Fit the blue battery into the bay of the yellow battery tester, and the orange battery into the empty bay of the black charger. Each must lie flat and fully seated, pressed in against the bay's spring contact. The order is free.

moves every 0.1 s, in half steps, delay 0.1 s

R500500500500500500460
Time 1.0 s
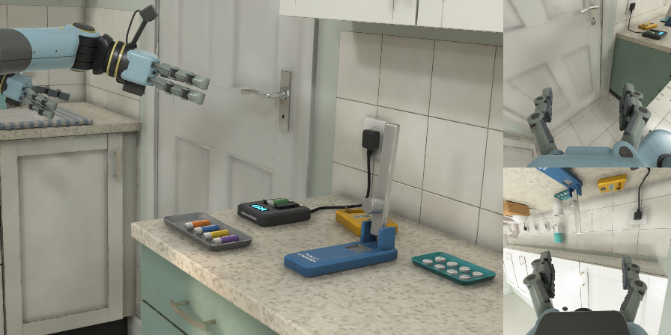C513 R485537592596527502497502600104e386514524 L383571756594535499494514401104e262524723

R500500500502500499460
R498500501504502501460
R497500503512504505460
R495500506524506509460
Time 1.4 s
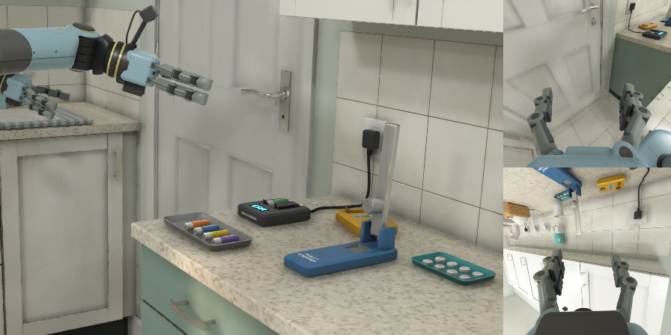C513 R484537592596528502499497600064e386514525 L383571756594535499494514401104e262524723

R495506510540512515460
R492512513559520519472
R488520516573528525500
R486528521583536530500
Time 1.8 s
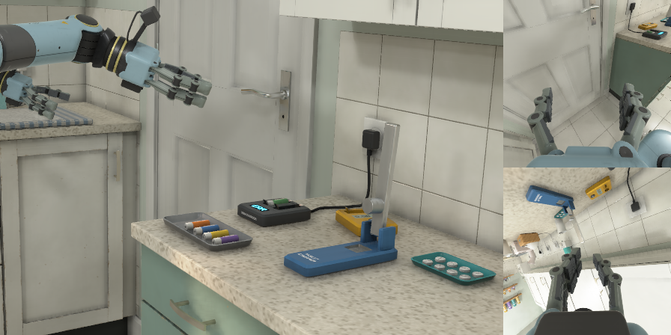C513 R483539595592540503515459590022e388515525 L383571756594535499494514401104e262524723

R484538522588544533500
R484546524589548535500
R484550524587554536500
R484550522583558537500
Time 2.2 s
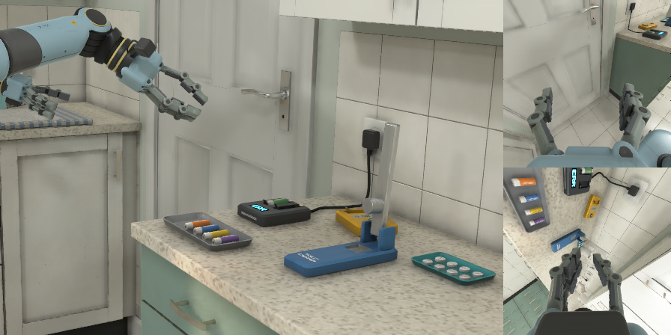C513 R480549600581559505553424537022e387522532 L383571756594535499494515401104e262524723

R484552522579562536500
R482552522577566537500
R482550522570570537500
R484550522566572536500
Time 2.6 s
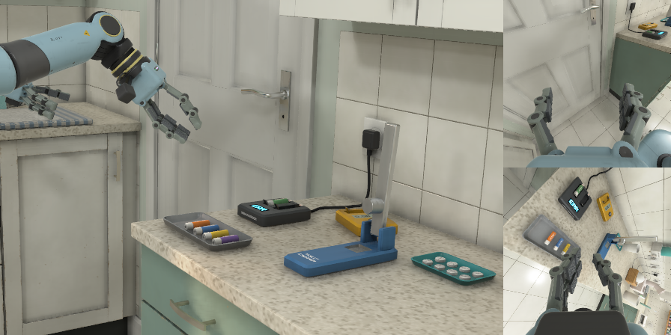C513 R476561606564576508571445456022e387528540 L383571756594535499494515401104e262524723

R485550519557568534500
R486548517546560532500
R489544512535548525500
R492540509524534516500
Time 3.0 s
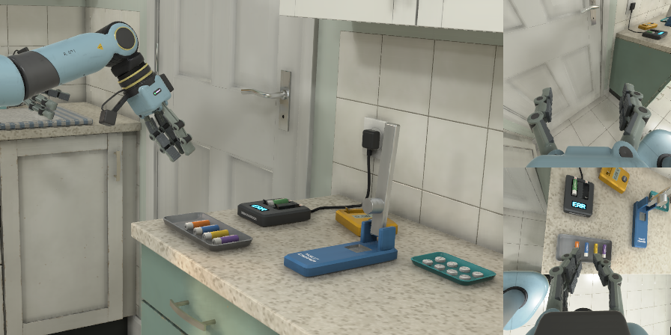C513 R473570609552585510554476420022e388533547 L383571757594535499494514401104e262524723

R495530506513520508500
R497522503506508505500
R498514501501502502500
R499508498
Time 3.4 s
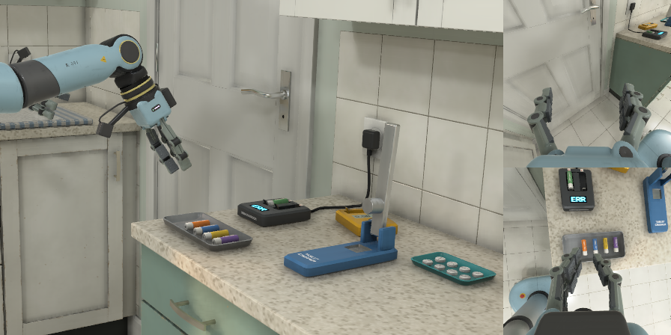C513 R473576610549586510547483413022e386535550 L383571757594535499494514401104e262524723

R499502498500500500500
hold
R500498500
hold
hold
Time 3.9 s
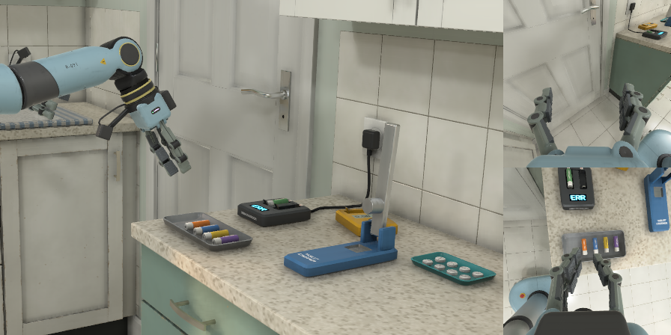C513 R473576610549586510547483413022e386535550 L383571757594535499494514401104e262524723

hold
R500502500
R500512500e500512500 L500510500e500510500
R500528500e502528499 L500528500e500528500
R500542500e500542500 L500544500e500542500
R500550500e498546501 L500550500e503548497
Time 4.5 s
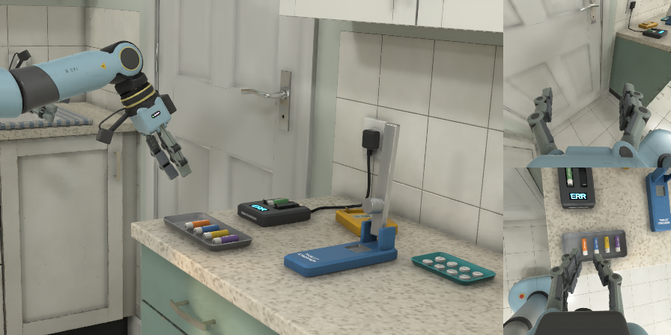C513 R473581610549587510547483413022e386540550 L383577756594535499494514401104e263529723

R500552500e497546503 L500552500e505548494
R499548498e498542501 L500546500e501544497
R499536498e503540497 L500534500e497536505
R500518500e506530494 L500518500e492524509
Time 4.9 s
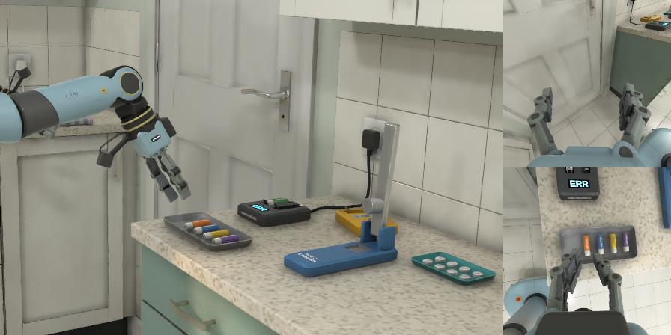C513 R473591610549586510547483413022e385549550 L383586756594535499494514401104e263538722

hold
hold
hold
hold
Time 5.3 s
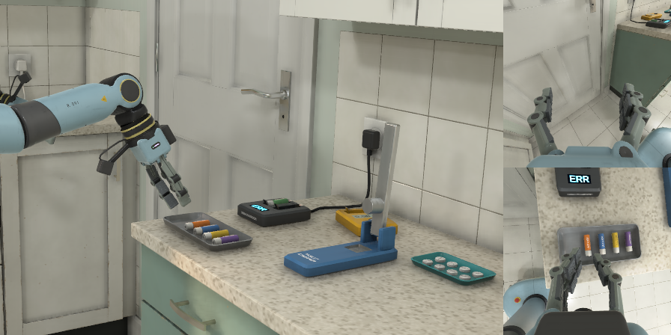C513 R473592610549586510547483413022e386551550 L383587757594535499494515401104e262539723

R500502500
R500502500499500504500
R504504501497500511500
R513512502491500526500
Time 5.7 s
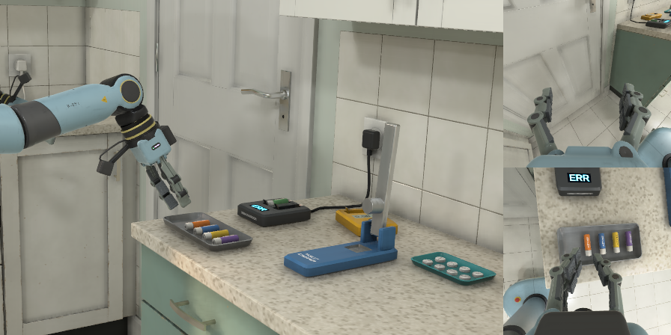C513 R473592610547588510548484413022e388551551 L383587756594535499494514401104e262540723

R520518502487500540500
R523518505485500547500
R523516505485498551500
R521516506485498551500
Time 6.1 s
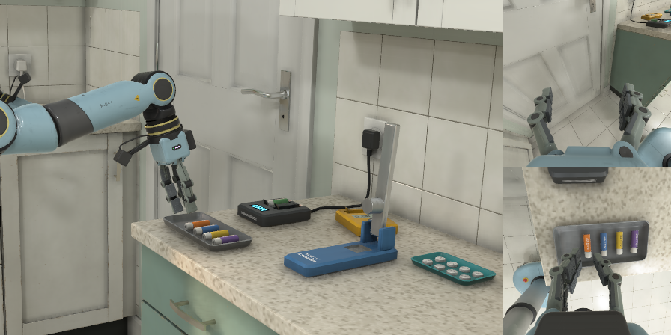C513 R478596611516599501552492415022e404552564 L383587757594535499494515401104e262540723

R520514504485500547500
R514514504490500535500
R508512504494500521500
R503514501497500509500
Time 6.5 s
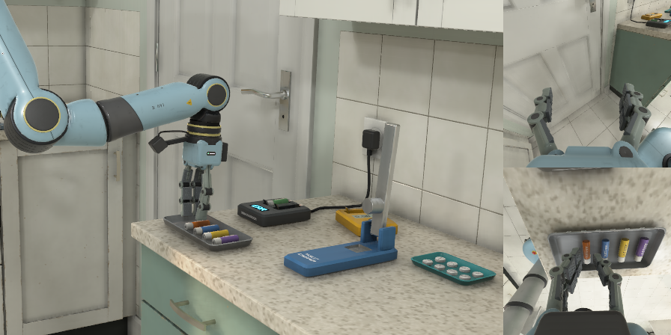C513 R481599611490599494554500416022e416550578 L383587757594535499494514401104e262539723

R500514500
R500512500
R500508500
hold
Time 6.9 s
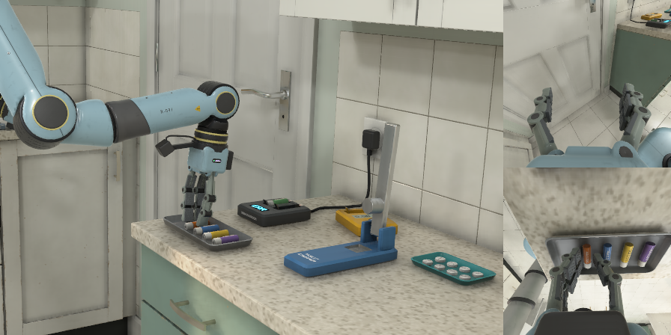C513 R481602612488599493554501416022e417550579 L383587757594535499494514401104e262540723

hold
hold
R499500498500500500485
hold
hold
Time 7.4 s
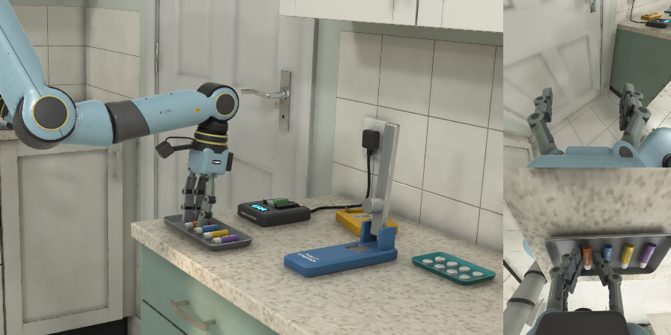C513 R481602611488599493554500416018e417550579 L383587757594535499494514401104e262540723

hold
hold
hold
R500490500
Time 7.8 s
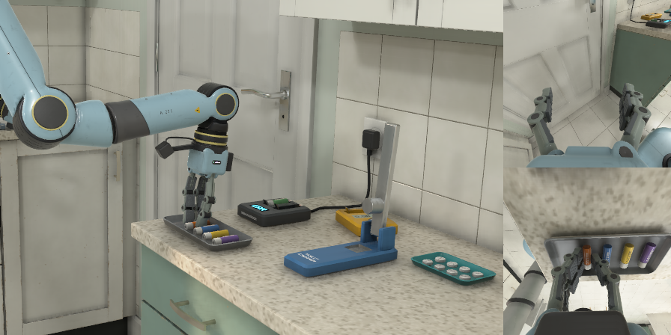C513 R481602611488599493554500416014e417550579 L383587757594535499494514401104e262540723

R500474500
R501448502501502496500
R503418501503502489500
R507402502507508477500
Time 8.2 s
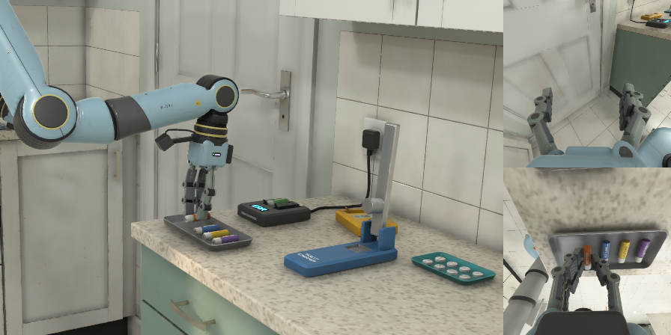C513 R481594612490599493553499415014e417549576 L383587757594535499494514401104e262540723

R514402506514520464500
R520422510520536458500
R528454516527552454500
R536482520537568457500
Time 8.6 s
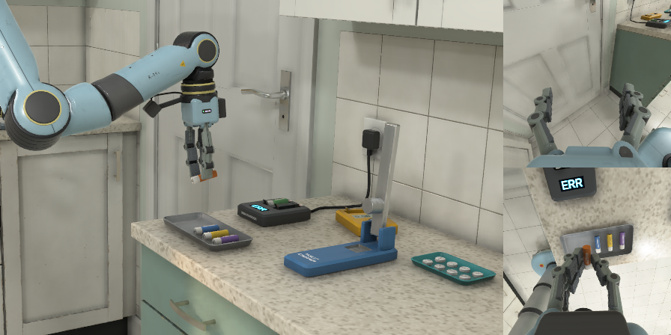C513 R485576614521598504530498405014e414548564 L383587756594535499494514401104e262540723

R541494523547582462500
R546496525550592474500
R546498525553596488500
R546498525553598502500
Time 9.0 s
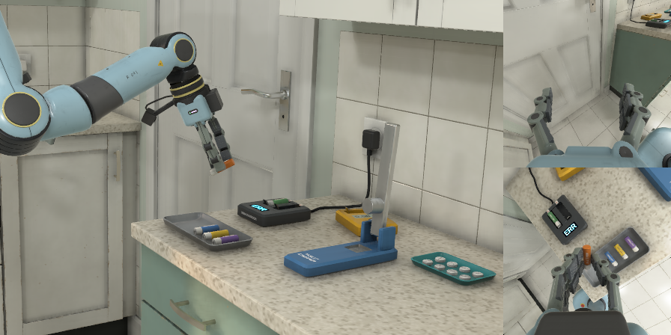C513 R493575618544589513477526406014e410549562 L383587756594535499494515401104e262540723

R545500523554598510500
R546500525552596513500
R544500526552596513500
R543498524553596515500
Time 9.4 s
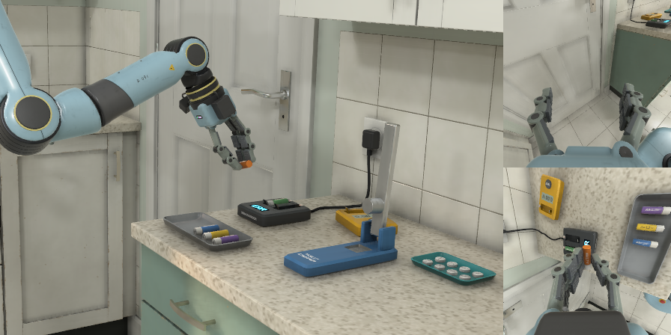C513 R503575623547587514423549459014e414550571 L383587756594535499494515401104e262540723

R543498524553596515500
R543500524550594513500
R541500525548592514500
R536498522546584513500
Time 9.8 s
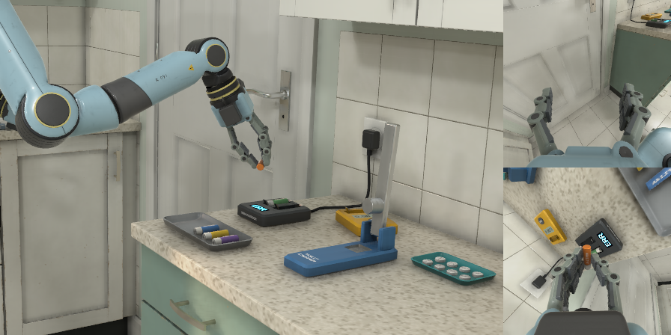C513 R512575628547587514416540536014e420548581 L383587756594535499494515401104e262540723

R533498519539572511500
R526500515528552508500
R518500509514528504500
R510498505
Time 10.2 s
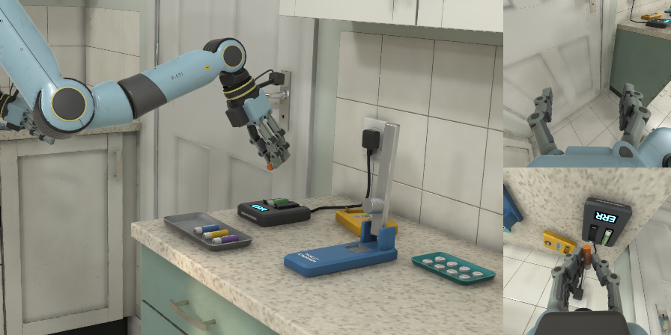C513 R519575632547587514440520578014e424546586 L383587757594535499494514401104e262540723

R505498503502502499500
hold
hold
hold
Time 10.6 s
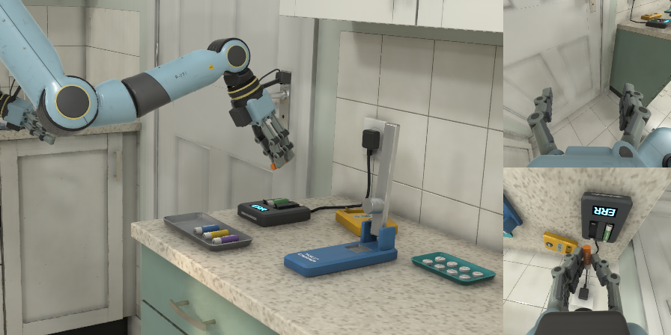C513 R520575632547587514442519579014e424546587 L383587757594535499494514401104e262540723

R500498500 L500502500
Re504508501 L500510500e500510500
R500498500e506518500 L498520501e498520501
Re508526499 L498528501e497528503
Re511526501 L499530498e499530503
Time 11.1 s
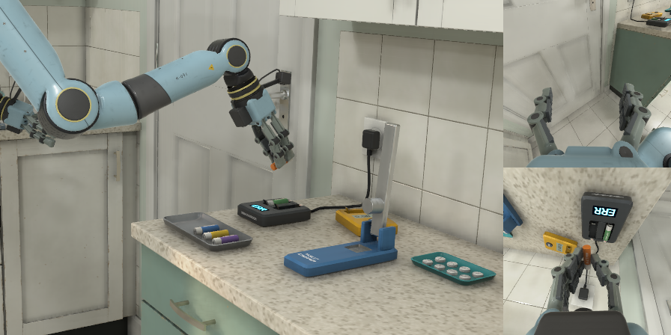C513 R520575632548587514442519579014e426549586 L383590757594535499494515401104e262543723

Re511524501 L499528498e500528500
R502500499e507518502 L500520500e500522500
Re504510501 L500512500e501512502
R500500500 L500504500
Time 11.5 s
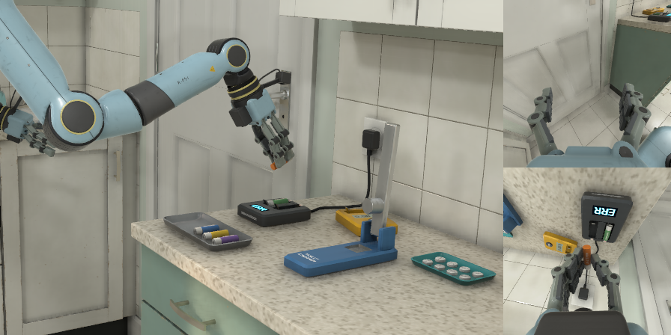C513 R520575632547587514442519579014e427553586 L383596757594535499494515401104e262548723

hold
hold
hold
R505508503499502509500
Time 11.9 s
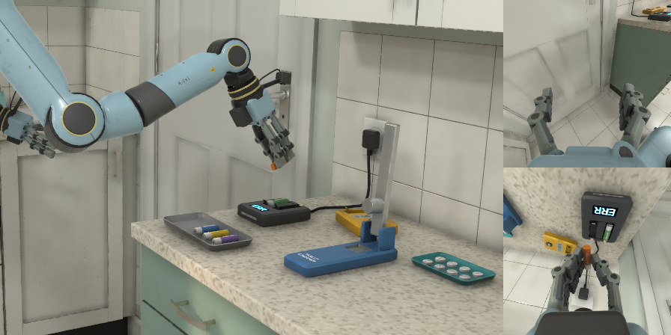C513 R520575632547587514442519579014e427553586 L383596756594535499494515401104e262548723

R510522505498504520500
R517550507500508532500
R519574509499512538500
R513570507499512530500
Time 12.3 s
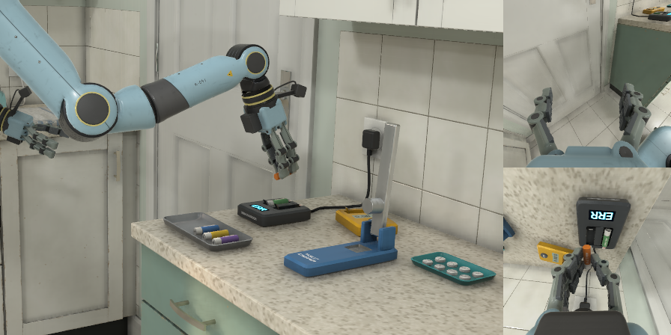C513 R523585634529595512443507582014e435547595 L383596757594535499494514401104e262548723

R506550505499508517500
R501526502
hold
hold
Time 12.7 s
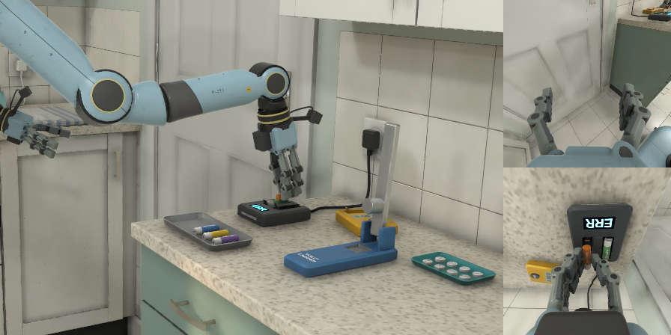C513 R524592634522597511446503584014e437544598 L383596756594535499494515401104e262548723

hold
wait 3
R503504501
R505510503501500502500
R503512503494500508500
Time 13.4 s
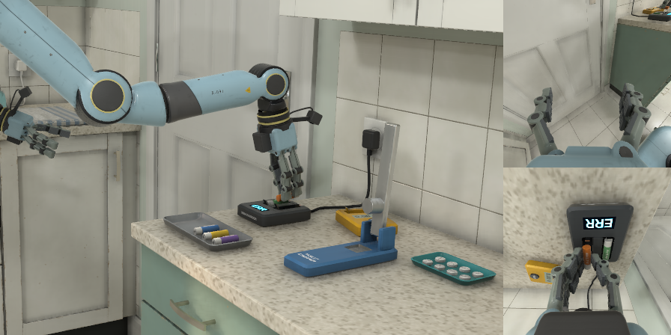C513 R524594635521597510446502584014e438543599 L383596757594535499494515401104e262548723

R500510500488500516500
R495504497488500516500
R492502496491500511500
R494504495494500508500
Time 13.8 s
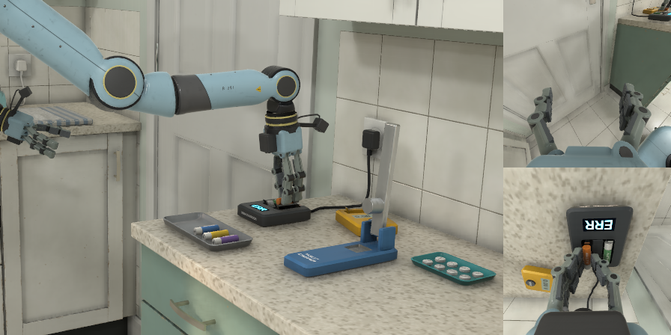C513 R524595634511599503445503584014e442537604 L383596757594535499494514401104e262548723

R500506500496500508500
R502508499499500503500
R500508500503500495500
R497510499507500489500
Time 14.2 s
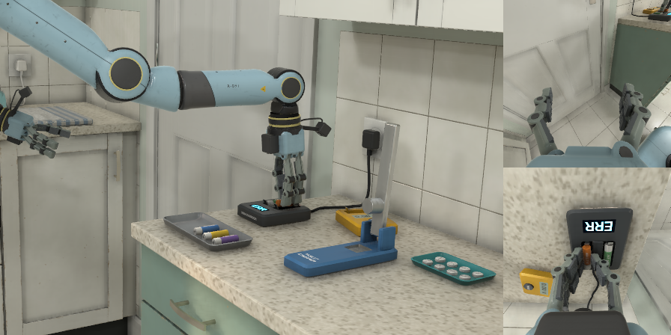C513 R524596635510599503445503584014e443535605 L383596757594535499494514401104e262548723

R499510498507500489500
R499506498
R499498498501500497500
hold
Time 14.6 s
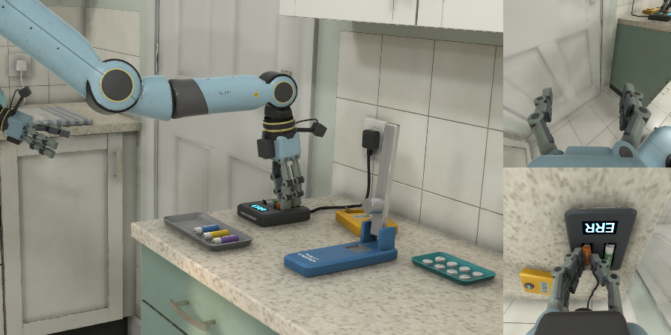C513 R524597635515599506445503584014e441539603 L383596757594535499494514401104e262548723

hold
hold
hold
R500500500500500500510
R500500500500500500506
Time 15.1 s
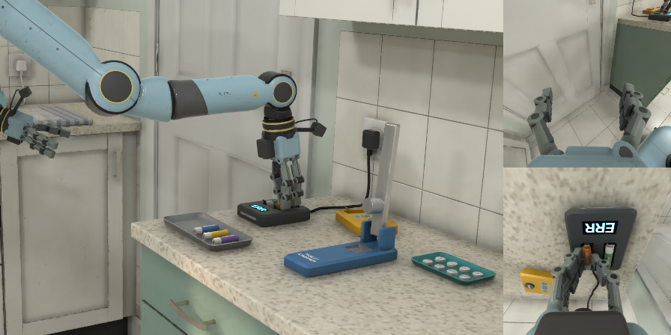C513 R524597634515599506445503584014e440540602 L383596757594535499494514401104e262548723

hold
hold
R500496500
R500480500
R500466500501500496480
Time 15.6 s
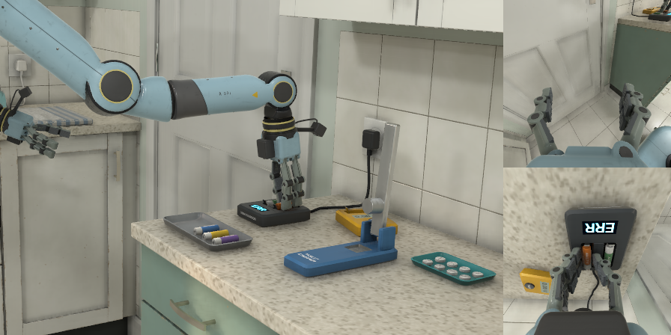C513 R524597634515599506445503584020e440540602 L383596757594535499494514401104e262548723

R502470506504496478500
R503486510508494458500
R502496512508492451500
R502502512506490454500
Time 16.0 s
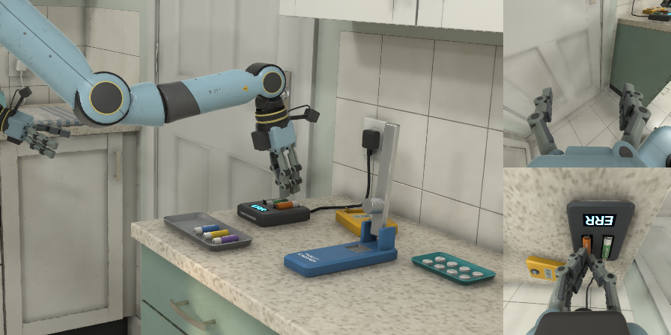C513 R524592636534593510445512582000e431550596 L383596757594535499494514401104e262548723

R502510508504492472500
R501518504503498489500
R501520502
R498520501
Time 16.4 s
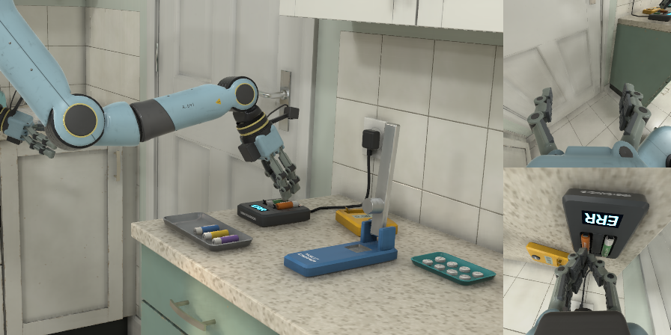C513 R525595637549586513444519581000e425555594 L383596757594535499494514401104e262548723

hold
R497510499
hold
hold
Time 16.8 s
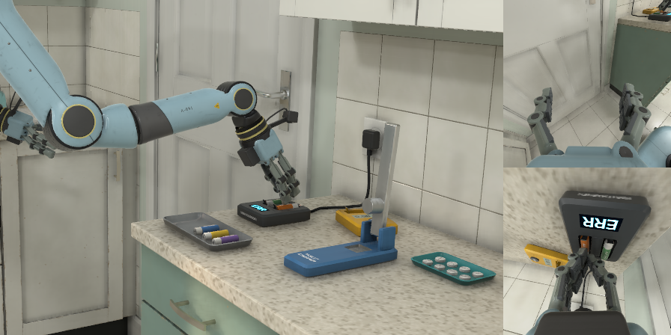C513 R525595637550586513445520581000e425555594 L383596757594535499494514401104e262548723

L500498500
R500500500e500490500 L502488499e500490500
R500484500e500474500 L502474499e500476500
R500468500e500462500 L500462500e501464497
R497464499e500462500 L497464499e501464497
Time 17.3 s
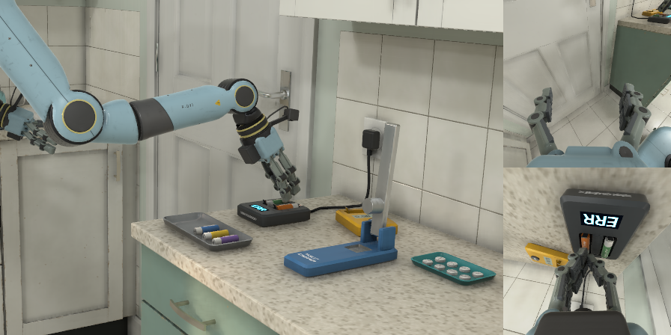C513 R525590637549586513444519581000e425550594 L383590757594535499494515401104e262544724

R497478499e500474500 L497478499e501478497
hold
hold
hold
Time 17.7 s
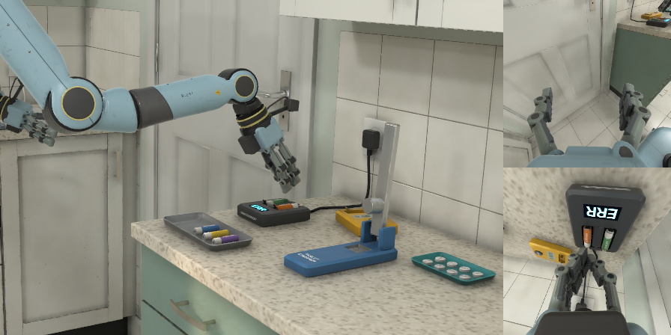C513 R525589637549586513444519581000e425547594 L383589756594535499494514401104e262541723

hold
hold
R500494500
R499488498
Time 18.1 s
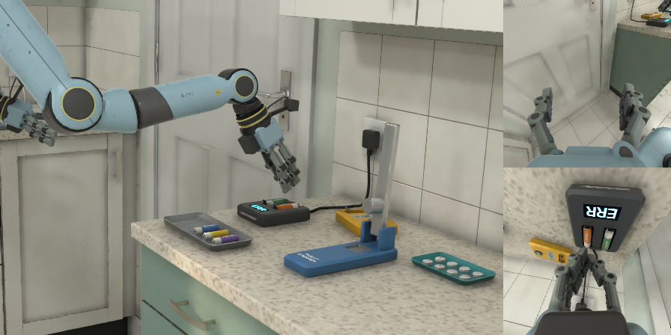C513 R525588637549586513444519581000e425547594 L383588756594535499494514401104e262541723

R494480495499498496500
R484474490498496494522
R463472476497492490500
R439472459496488487500
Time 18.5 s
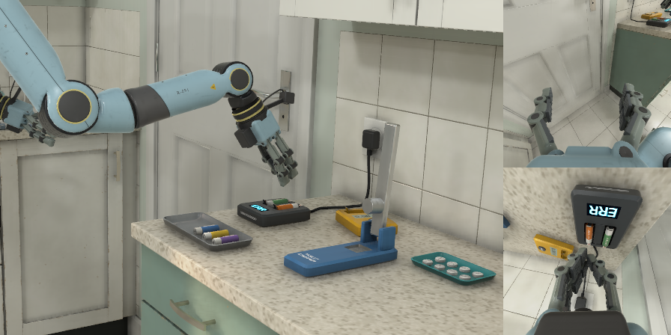C513 R521583635552584514443523579009e421549589 L383589757594535499494514401104e262541723

R416480440493484485500
R401490431491482484500
R395500428486480490500
R394508429482480495500 L500500500
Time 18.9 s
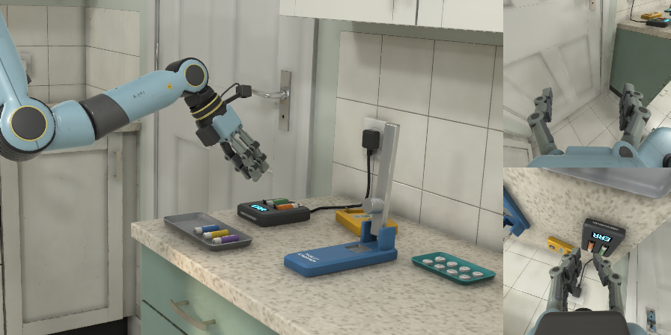C513 R498581620560579515436536567022e405554566 L383588756594535499494514401104e262541723

R398518429476486503500
R403530432474496510500
R423536442475508514500
R445538459478516515500
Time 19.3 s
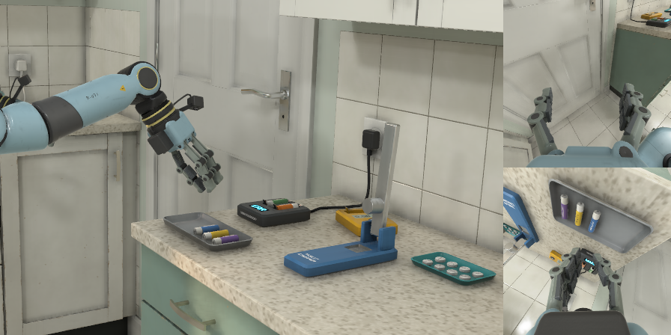C513 R481586608555583503432542560022e392552552 L383588756594535499494514401104e262541723

R472530477483518512500
R489520491490514507500
R499510496495508504500
R499502498
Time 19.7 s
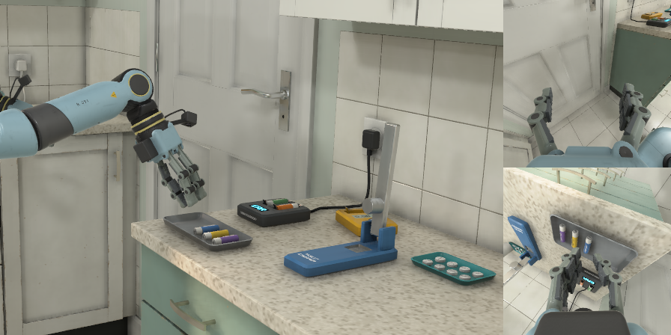C513 R478591605550586491435543563022e389556558 L383589757594535499494514401104e262541723

hold
hold
hold
R502502499500502506500
R506506498500504513500
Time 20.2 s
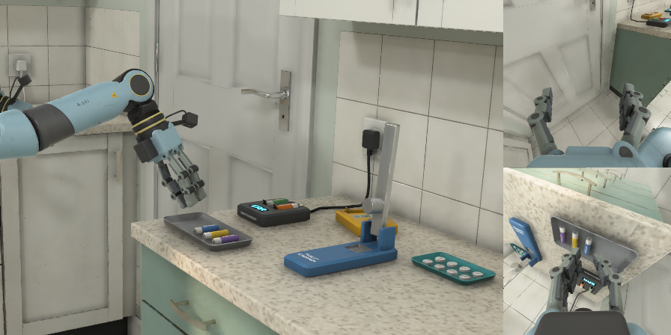C513 R477591605549587491435543563022e390556559 L383589756594535499494514401104e262541723

R512514498500508527500
R518520498501514542500
R523520499500520552500
R523520499499524557500
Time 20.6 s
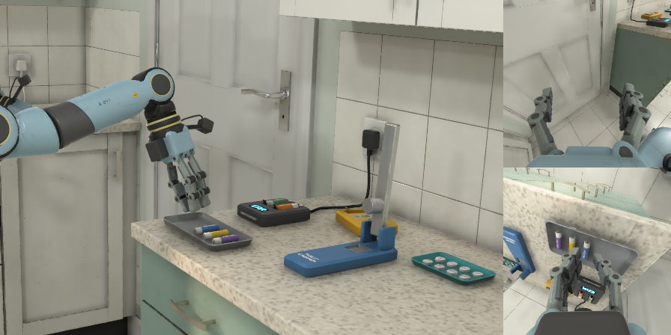C513 R480594605527596488432527568022e405554565 L383588756594535499494515401104e262541723

R523518499497526556500
R523518499493528552500
R516514499494522540500
R510512499494516527500
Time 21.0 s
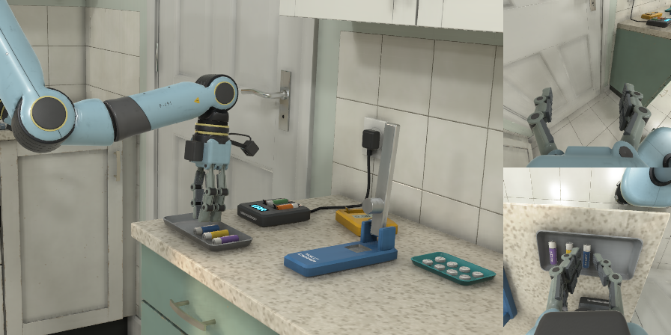C513 R485598604485598485441503581022e423548579 L383589756594535499494514401104e262541723

R504514499496510514500
R502516499
R500514500
R500510500
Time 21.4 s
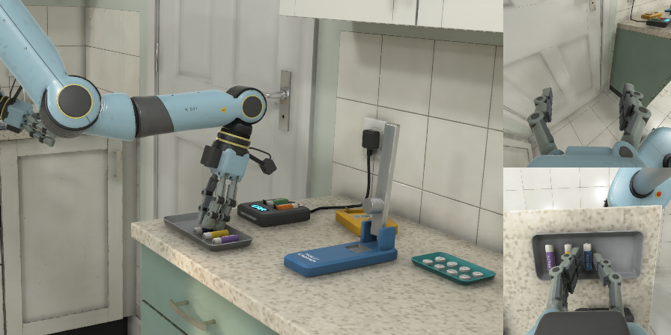C513 R486602604475595484445499584022e426546583 L383589756594535499494514401104e262541723

hold
hold
hold
R499500498500500500485
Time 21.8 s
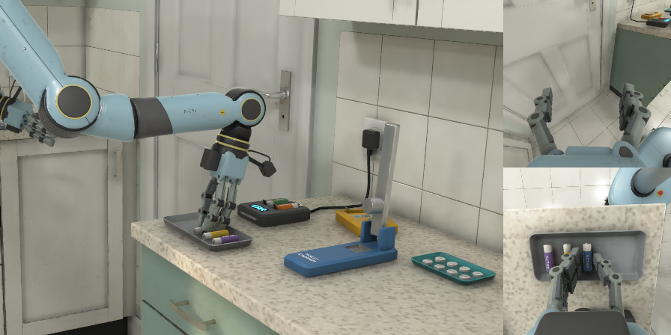C513 R486602604475596484445500584022e426546583 L383589756594535499494514401104e262541723

hold
hold
hold
hold
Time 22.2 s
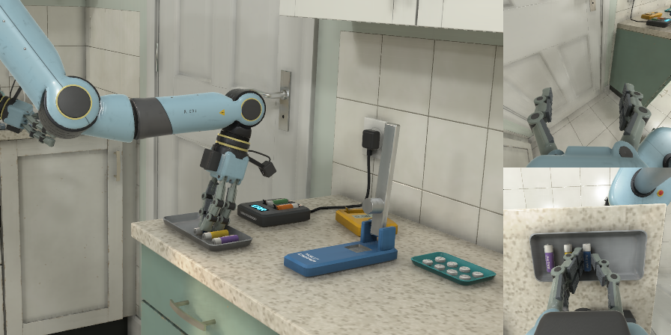C513 R486602604475596484445500584014e426546583 L383589756594535499494514401104e262541723

hold
R500498500
R500496500502496499500
R503488501507488496500
R509470501513472488500
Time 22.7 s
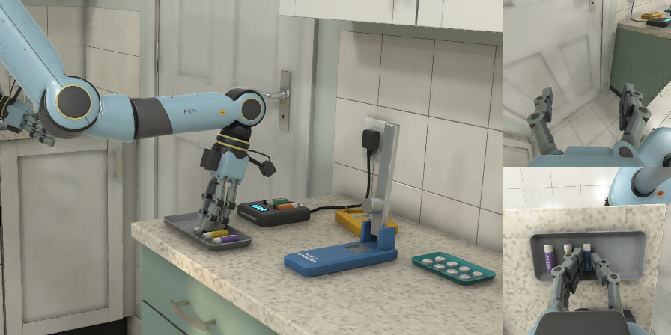C513 R486601604477596485442499582013e425546582 L383589757594535499494514401104e262541723

R516450505519454479500
R531436511520438471500
R548430518518426463500
R565436526512418458500
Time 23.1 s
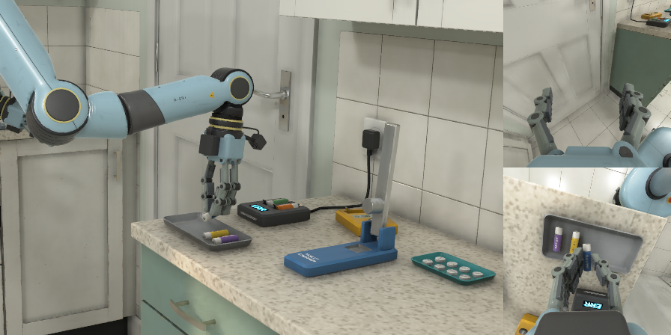C513 R493589607503600493414506550013e422547573 L383588756594535499494515401104e262541723

R577446530505416455500
R584454534496418455500
R589460537491418457500
R591470536482416462500
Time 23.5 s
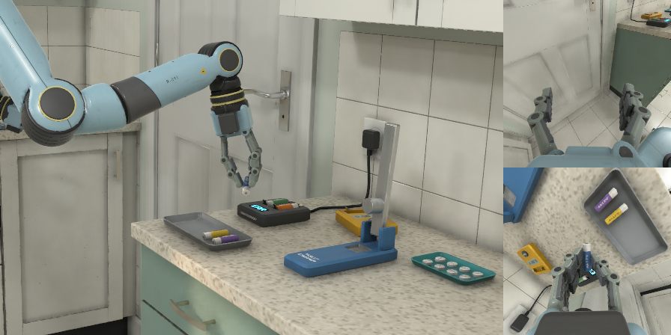C513 R508579612532595503405532500013e423546572 L383588756594535499494514401104e262541723

R591478536474414464500
R591486536466414471500
R589490535461416477500
R587494536457416482500
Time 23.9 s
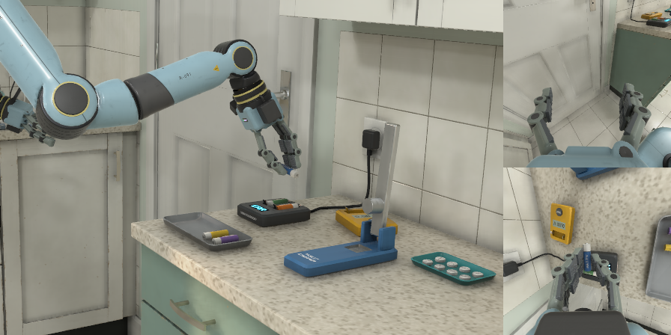C513 R527575620549587510434544439013e430543581 L383588756594535499494514401104e262541723

R584498532453416485500
R579498532450416488500
R574498529451416490500
R560498525458426492500
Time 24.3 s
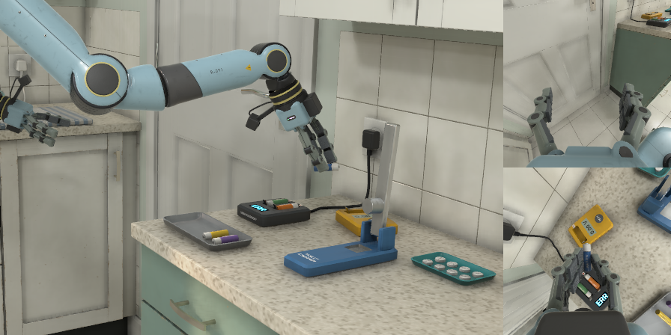C513 R545575626550586511488519403013e442531595 L383589756594535499494515401104e262541723

R544498520467440496500
R525496513478460496500
R513496507487478498500
hold
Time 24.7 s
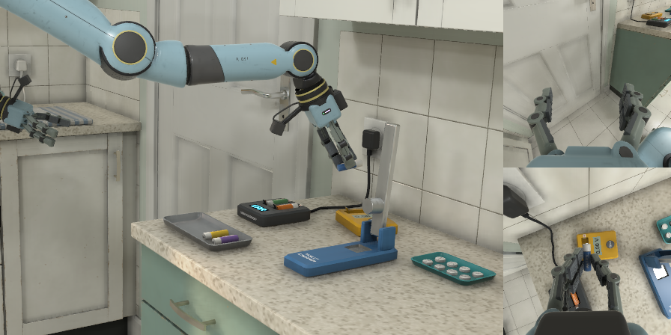C513 R553574630549586511526498404013e448521602 L383589757594535499494514401104e262541723

hold
hold
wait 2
R500498500 L500500500
L500504500
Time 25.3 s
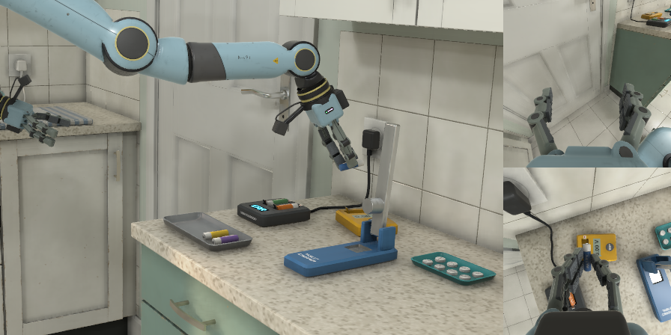C513 R553574630549587511528496404013e448521602 L383589756594535499494514401104e262541723

Re501508497 L500506500e500508500
L500510500e499510503
Re501518496 L498512501e497512503
Re501516497 L497514499e498514501
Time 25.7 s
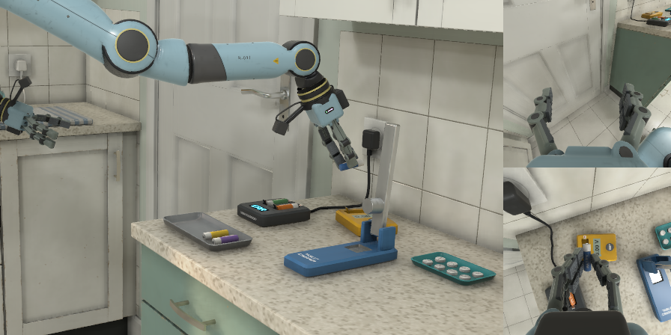C513 R553574630549586511528496404013e448523602 L383591757594535499494514401104e262543723

Re501518497 L499518498e500518500
Re501522496 L500520500e500522500
Re501524496 L500522500e501522502
Re503526497 L500524500e499524503
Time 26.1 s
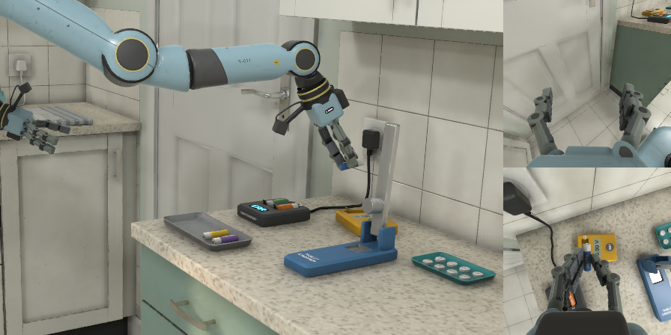C513 R553574630549587511528497404013e448528601 L383595757594535499494515401104e262547723

R499496498e503528497 L500528500e501528502
Re503530497 L500530500e499530503
R500498500e506530498 L500532500e499532503
Re506532498 L497534499e499534503
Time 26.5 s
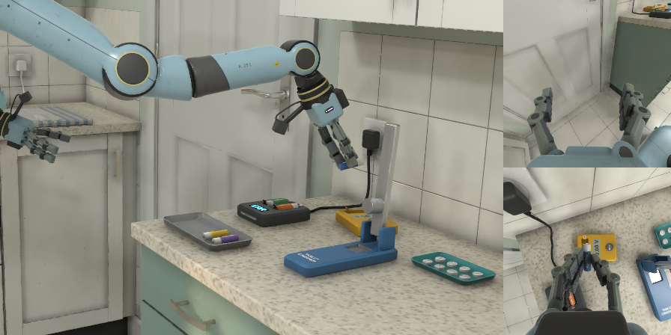C513 R553574630549586511528496404013e449534600 L383601757594535499494515401104e262554724

Re506532498 L498538501e499536503
Re508532498 L500538500e501538502
Re508532499 L500540500e501540502
Re508532499 L499542498e501540502
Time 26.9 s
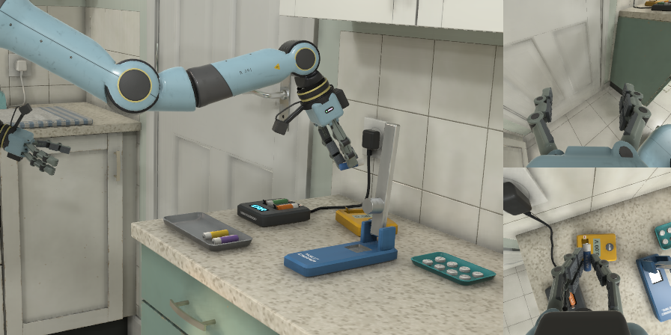C513 R553574630549586511528496404013e451541600 L383609757594535499494514401104e262562724

R500498500e508532499 L500544500e501540502
Re511532501 L500544500e501540502
Re511532501 L500544500e501542502
Re511532501 L500546500e501542502
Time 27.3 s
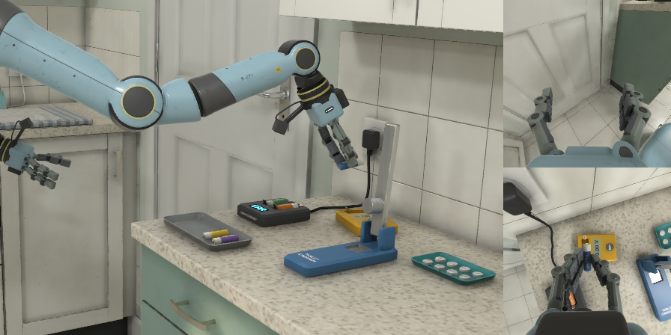C513 R553574630549586511528496404013e453549600 L383619756594535499494514401104e263570724

Re511532503 L500546500e501542502
Re511530503 L497548499e501542502
Re511530503 L497546499e501542502
Re512528505 L500546500e501540502
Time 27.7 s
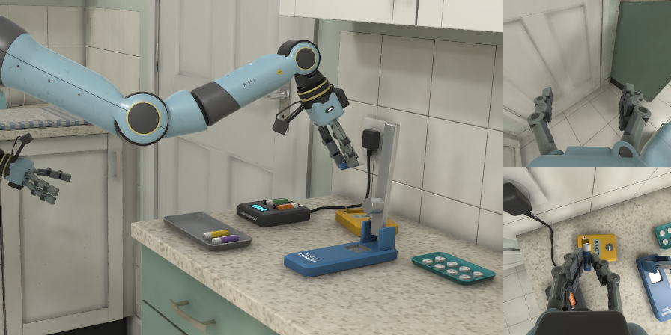C513 R553574630549586511528496404013e455555600 L383630756594535499494514401104e263580724

Re512528505 L500544500e501540504
Re514528504 L500542500e499538504
Re514528504 L500544500e499538504
Re514528506 L500544500e499538504
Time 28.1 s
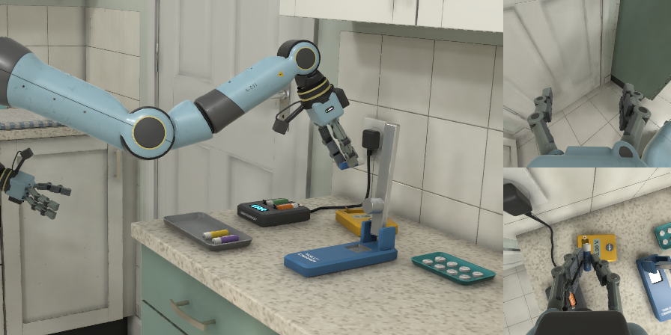C513 R553574630549587511528496404013e458562601 L383639756594535499494514401104e263588725

Re514526506 L500544500e499538504
Re514526506 L499542498e499538504
Re514526506 L499542498e499538504
R500500500e514524506 L498542501e500536506
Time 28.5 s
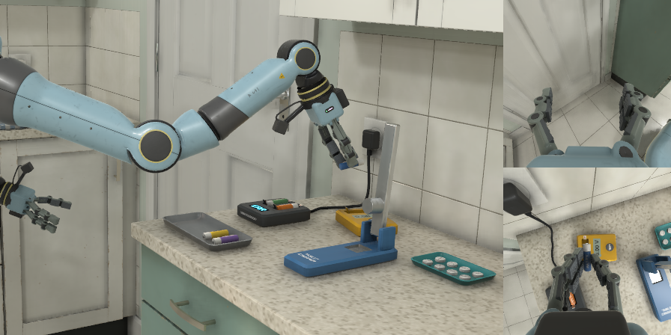C513 R553574630549587511528496404013e461567603 L383648756594535499494514401104e263597726

Re515522508 L498542501e500536506
Re515522508 L500540500e501534508
Re515524508 L500538500e499534509
Re515522508 L500534500e497530511
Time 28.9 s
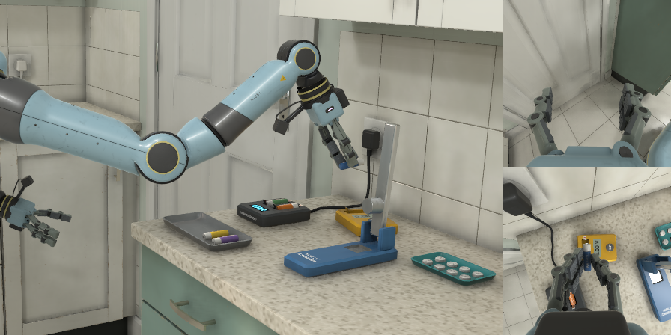C513 R553574630549586511528496404013e464572604 L383658756594535499494515401104e263604727

R500500500e515520508 L500532500e497528511
Re513518507 L500530500e501526508
Re510514505 L500528500e501524504
Re510512505 L499526498e501522504
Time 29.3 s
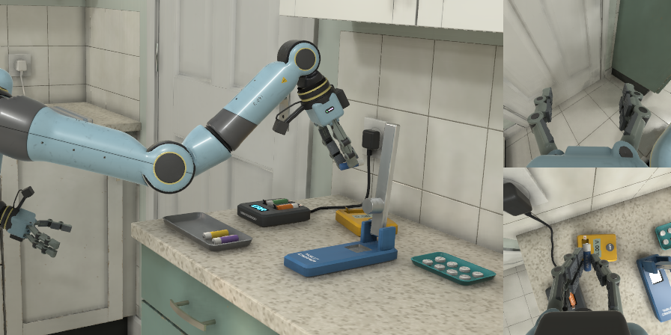C513 R553574630549587511528496404013e467576606 L383664757594535499494515401104e263609729

Re508512506 L499524498e501522504
R500502500e508512504 L500522500e501518504
Re506510505 L500518500e501516504
L500516500e501514502
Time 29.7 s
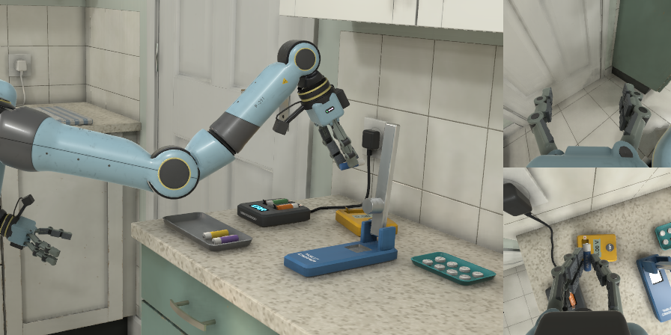C513 R553574630549587511528496404013e468579607 L383669756594535499494514401104e263613730

L500514500e501512502
R500502500 L500510500e501508502
L500506500
L500504500
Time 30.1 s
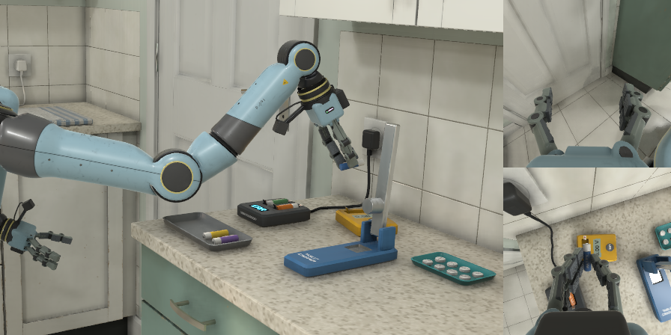C513 R553574630549587511528496404013e469580607 L383671756594535499494515401104e263615731

hold
hold
hold
hold
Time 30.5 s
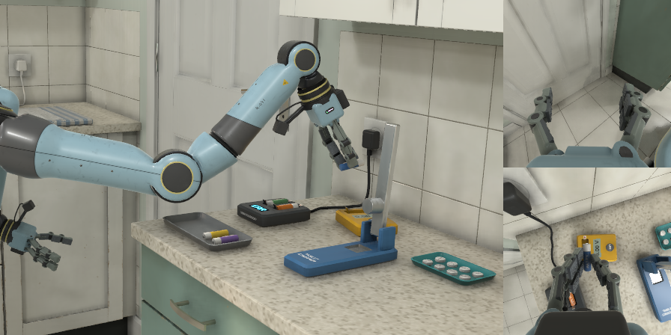C513 R553574630549587511528496404013e469580607 L383671757594535499494515401104e263616730

R508508504500500506500
R517524507499500511500
R526552511497500518500
R531576511498498520500
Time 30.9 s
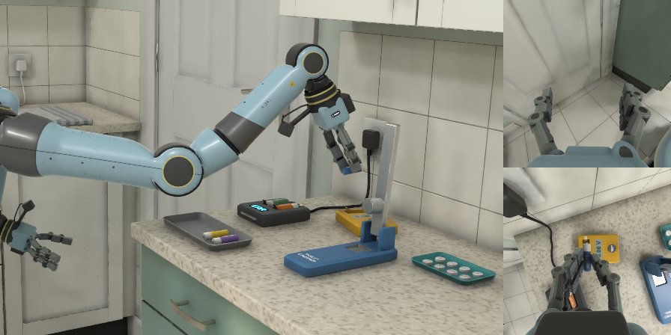C513 R557580631542590510528498404013e470575609 L383672757594535499494515401104e263616730

R522574510498498515500
R513556507498500507500
R505530503499500503500
hold
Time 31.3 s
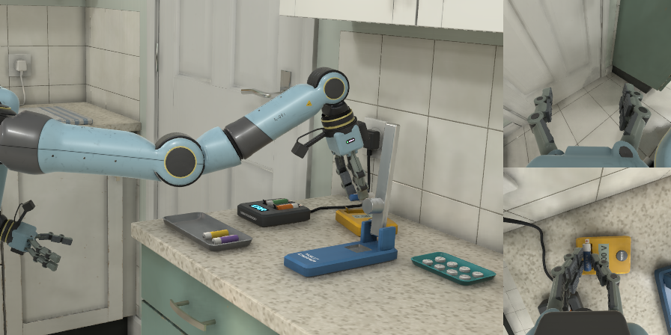C513 R560592633534593510529499404013e470573611 L383672757594535499494515401104e263616730

hold
hold
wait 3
R497504497
R494510495
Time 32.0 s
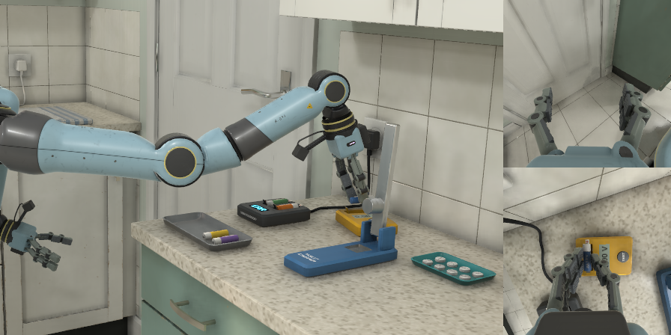C513 R560592633534593510529499404013e470573611 L383672757594535499494515401104e263616730

R494512495499500504500
R495508497497500509500
R493502498497500511500
R493502498497500511500
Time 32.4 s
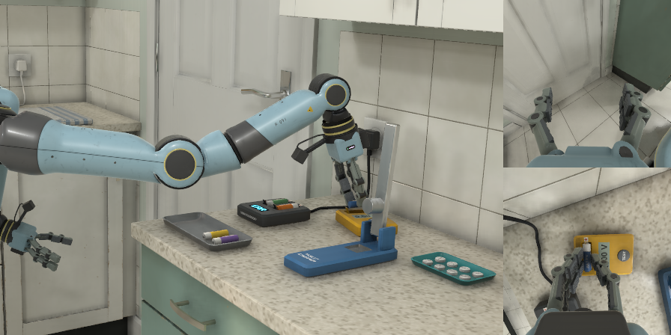C513 R559595632530595509530499404013e470571611 L383672757594535499494515401104e263616730

R497504497497500509500
R500504500497500509500
R501506502
R501506502500500500500
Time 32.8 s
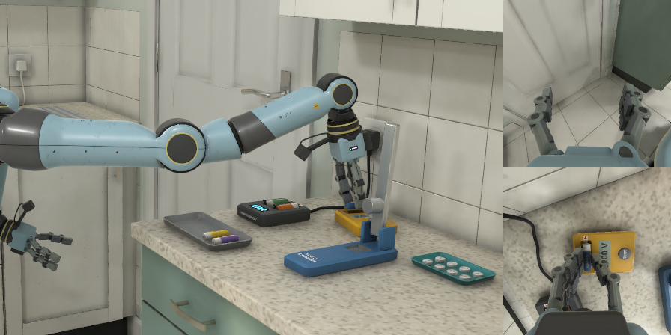C513 R558596632523597507530500404013e470563613 L383672757594535499494515401104e263616730

R500506500501500496500
R500504500
hold
hold
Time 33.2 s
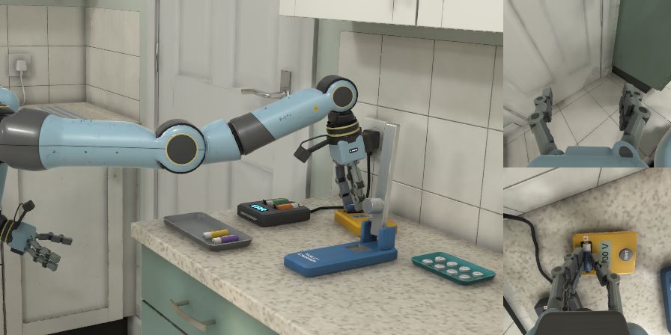C513 R559597632525597507530499404013e470567612 L383672757594535499494515401104e263616730

R500502500500500500510
R500502500500500500506
hold
hold
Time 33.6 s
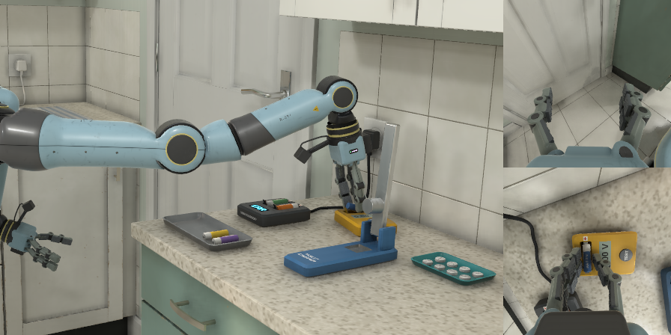C513 R559597632525597507530499404020e470567612 L383672757594535499494515401104e263616730

R499496498
R499482498
R502466499502500499480
R508470499513502494500
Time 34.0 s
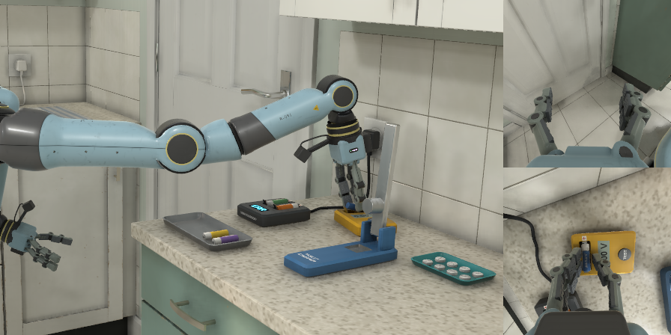C513 R559595632525597507530500404018e470564613 L383672757594535499494515401104e263616730

R513486496524502490500
R517500493529502491500
R515504495527502492500
R508510498517500493500
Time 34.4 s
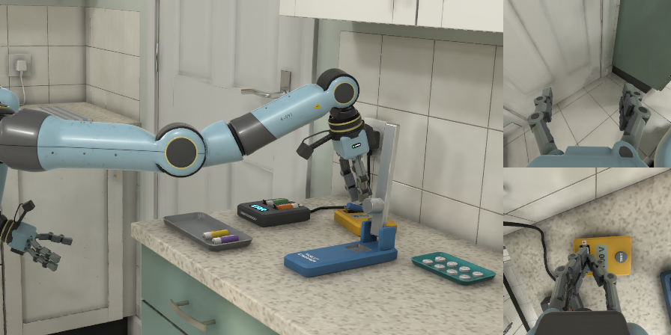C513 R562592631531592524528515405000e471570606 L383672756594535499494515401104e263616730

R503520497
R500522500502500499500
R500520500
R500512500
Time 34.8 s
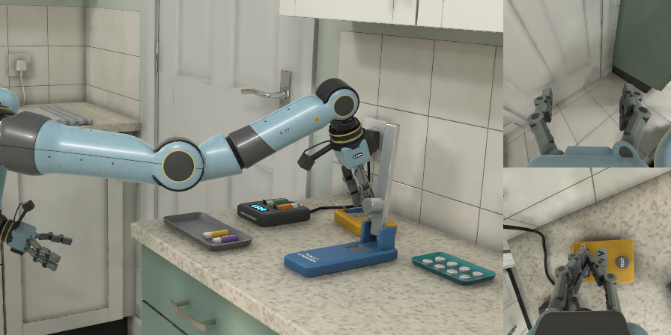C513 R562595631533591527529518406000e471574604 L383672757594535499494515401104e263616730

hold
hold
R499498498
R499482498
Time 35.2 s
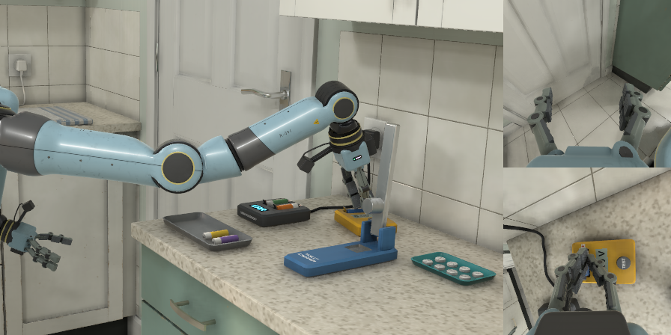C513 R562595631533591527528518406000e471574604 L383672757594535499494515401104e263616730

R497454499504500499500
R491430499507498496540
R486426494513498494540
R481438493517498493540
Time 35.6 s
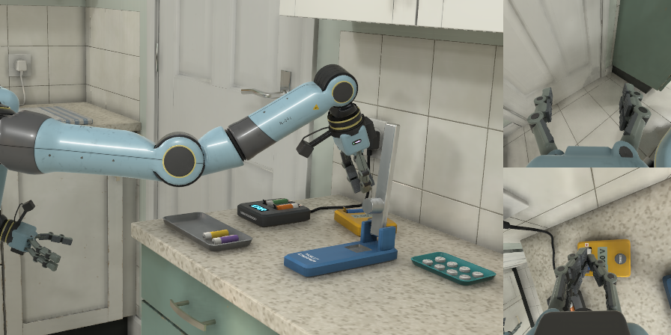C513 R561583631535588532530522407009e471571603 L383672757594535499494515401104e263616730

R481462493518498492540
R482482495517498493540
R486496496513498494540
R491498497510498497540
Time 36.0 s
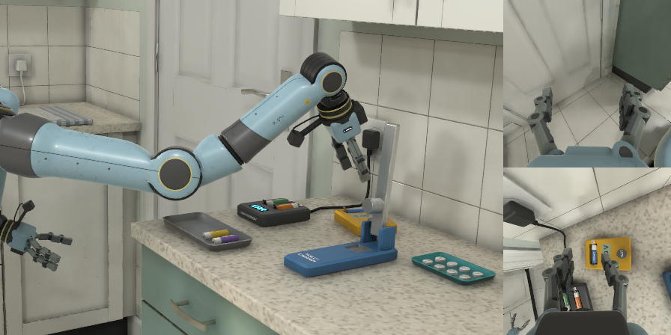C513 R557578629540581542533531411071e470578596 L383672757594535499494515401104e263616730

R496500499504500499540
hold
hold
hold
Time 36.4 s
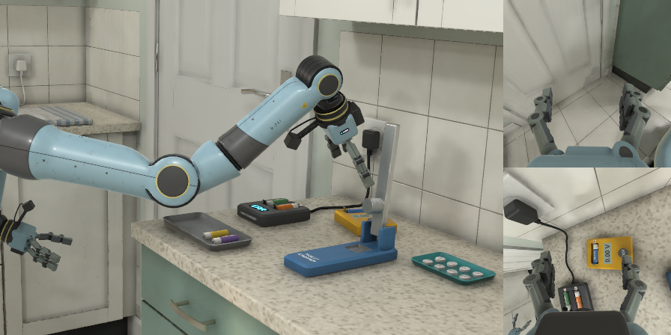C513 R557578630540581543532531411104e470579595 L383672757594535499494515401104e263616730

hold
hold
hold
hold
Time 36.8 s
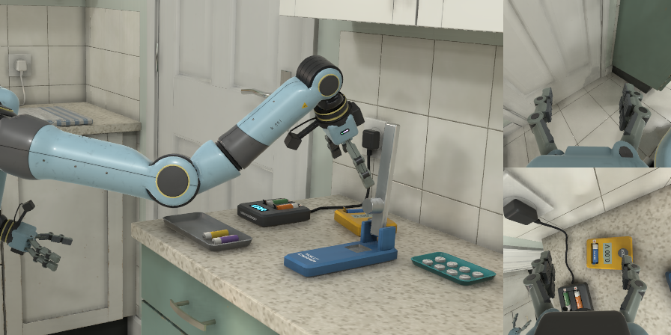C513 R557578629540581543532532411104e470579595 L383672757594535499494515401104e263616730

hold
hold
hold
hold
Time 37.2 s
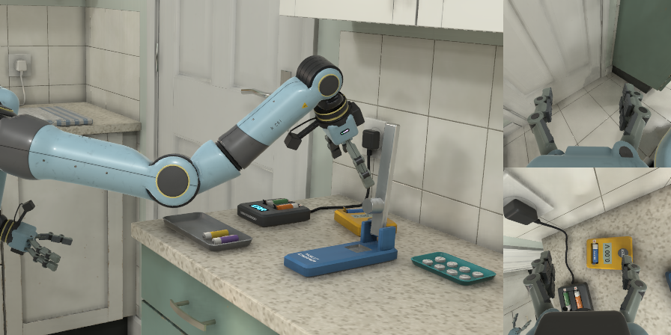C513 R557578629540581543532532411104e470579595 L383672757594535499494515401104e263616730

done
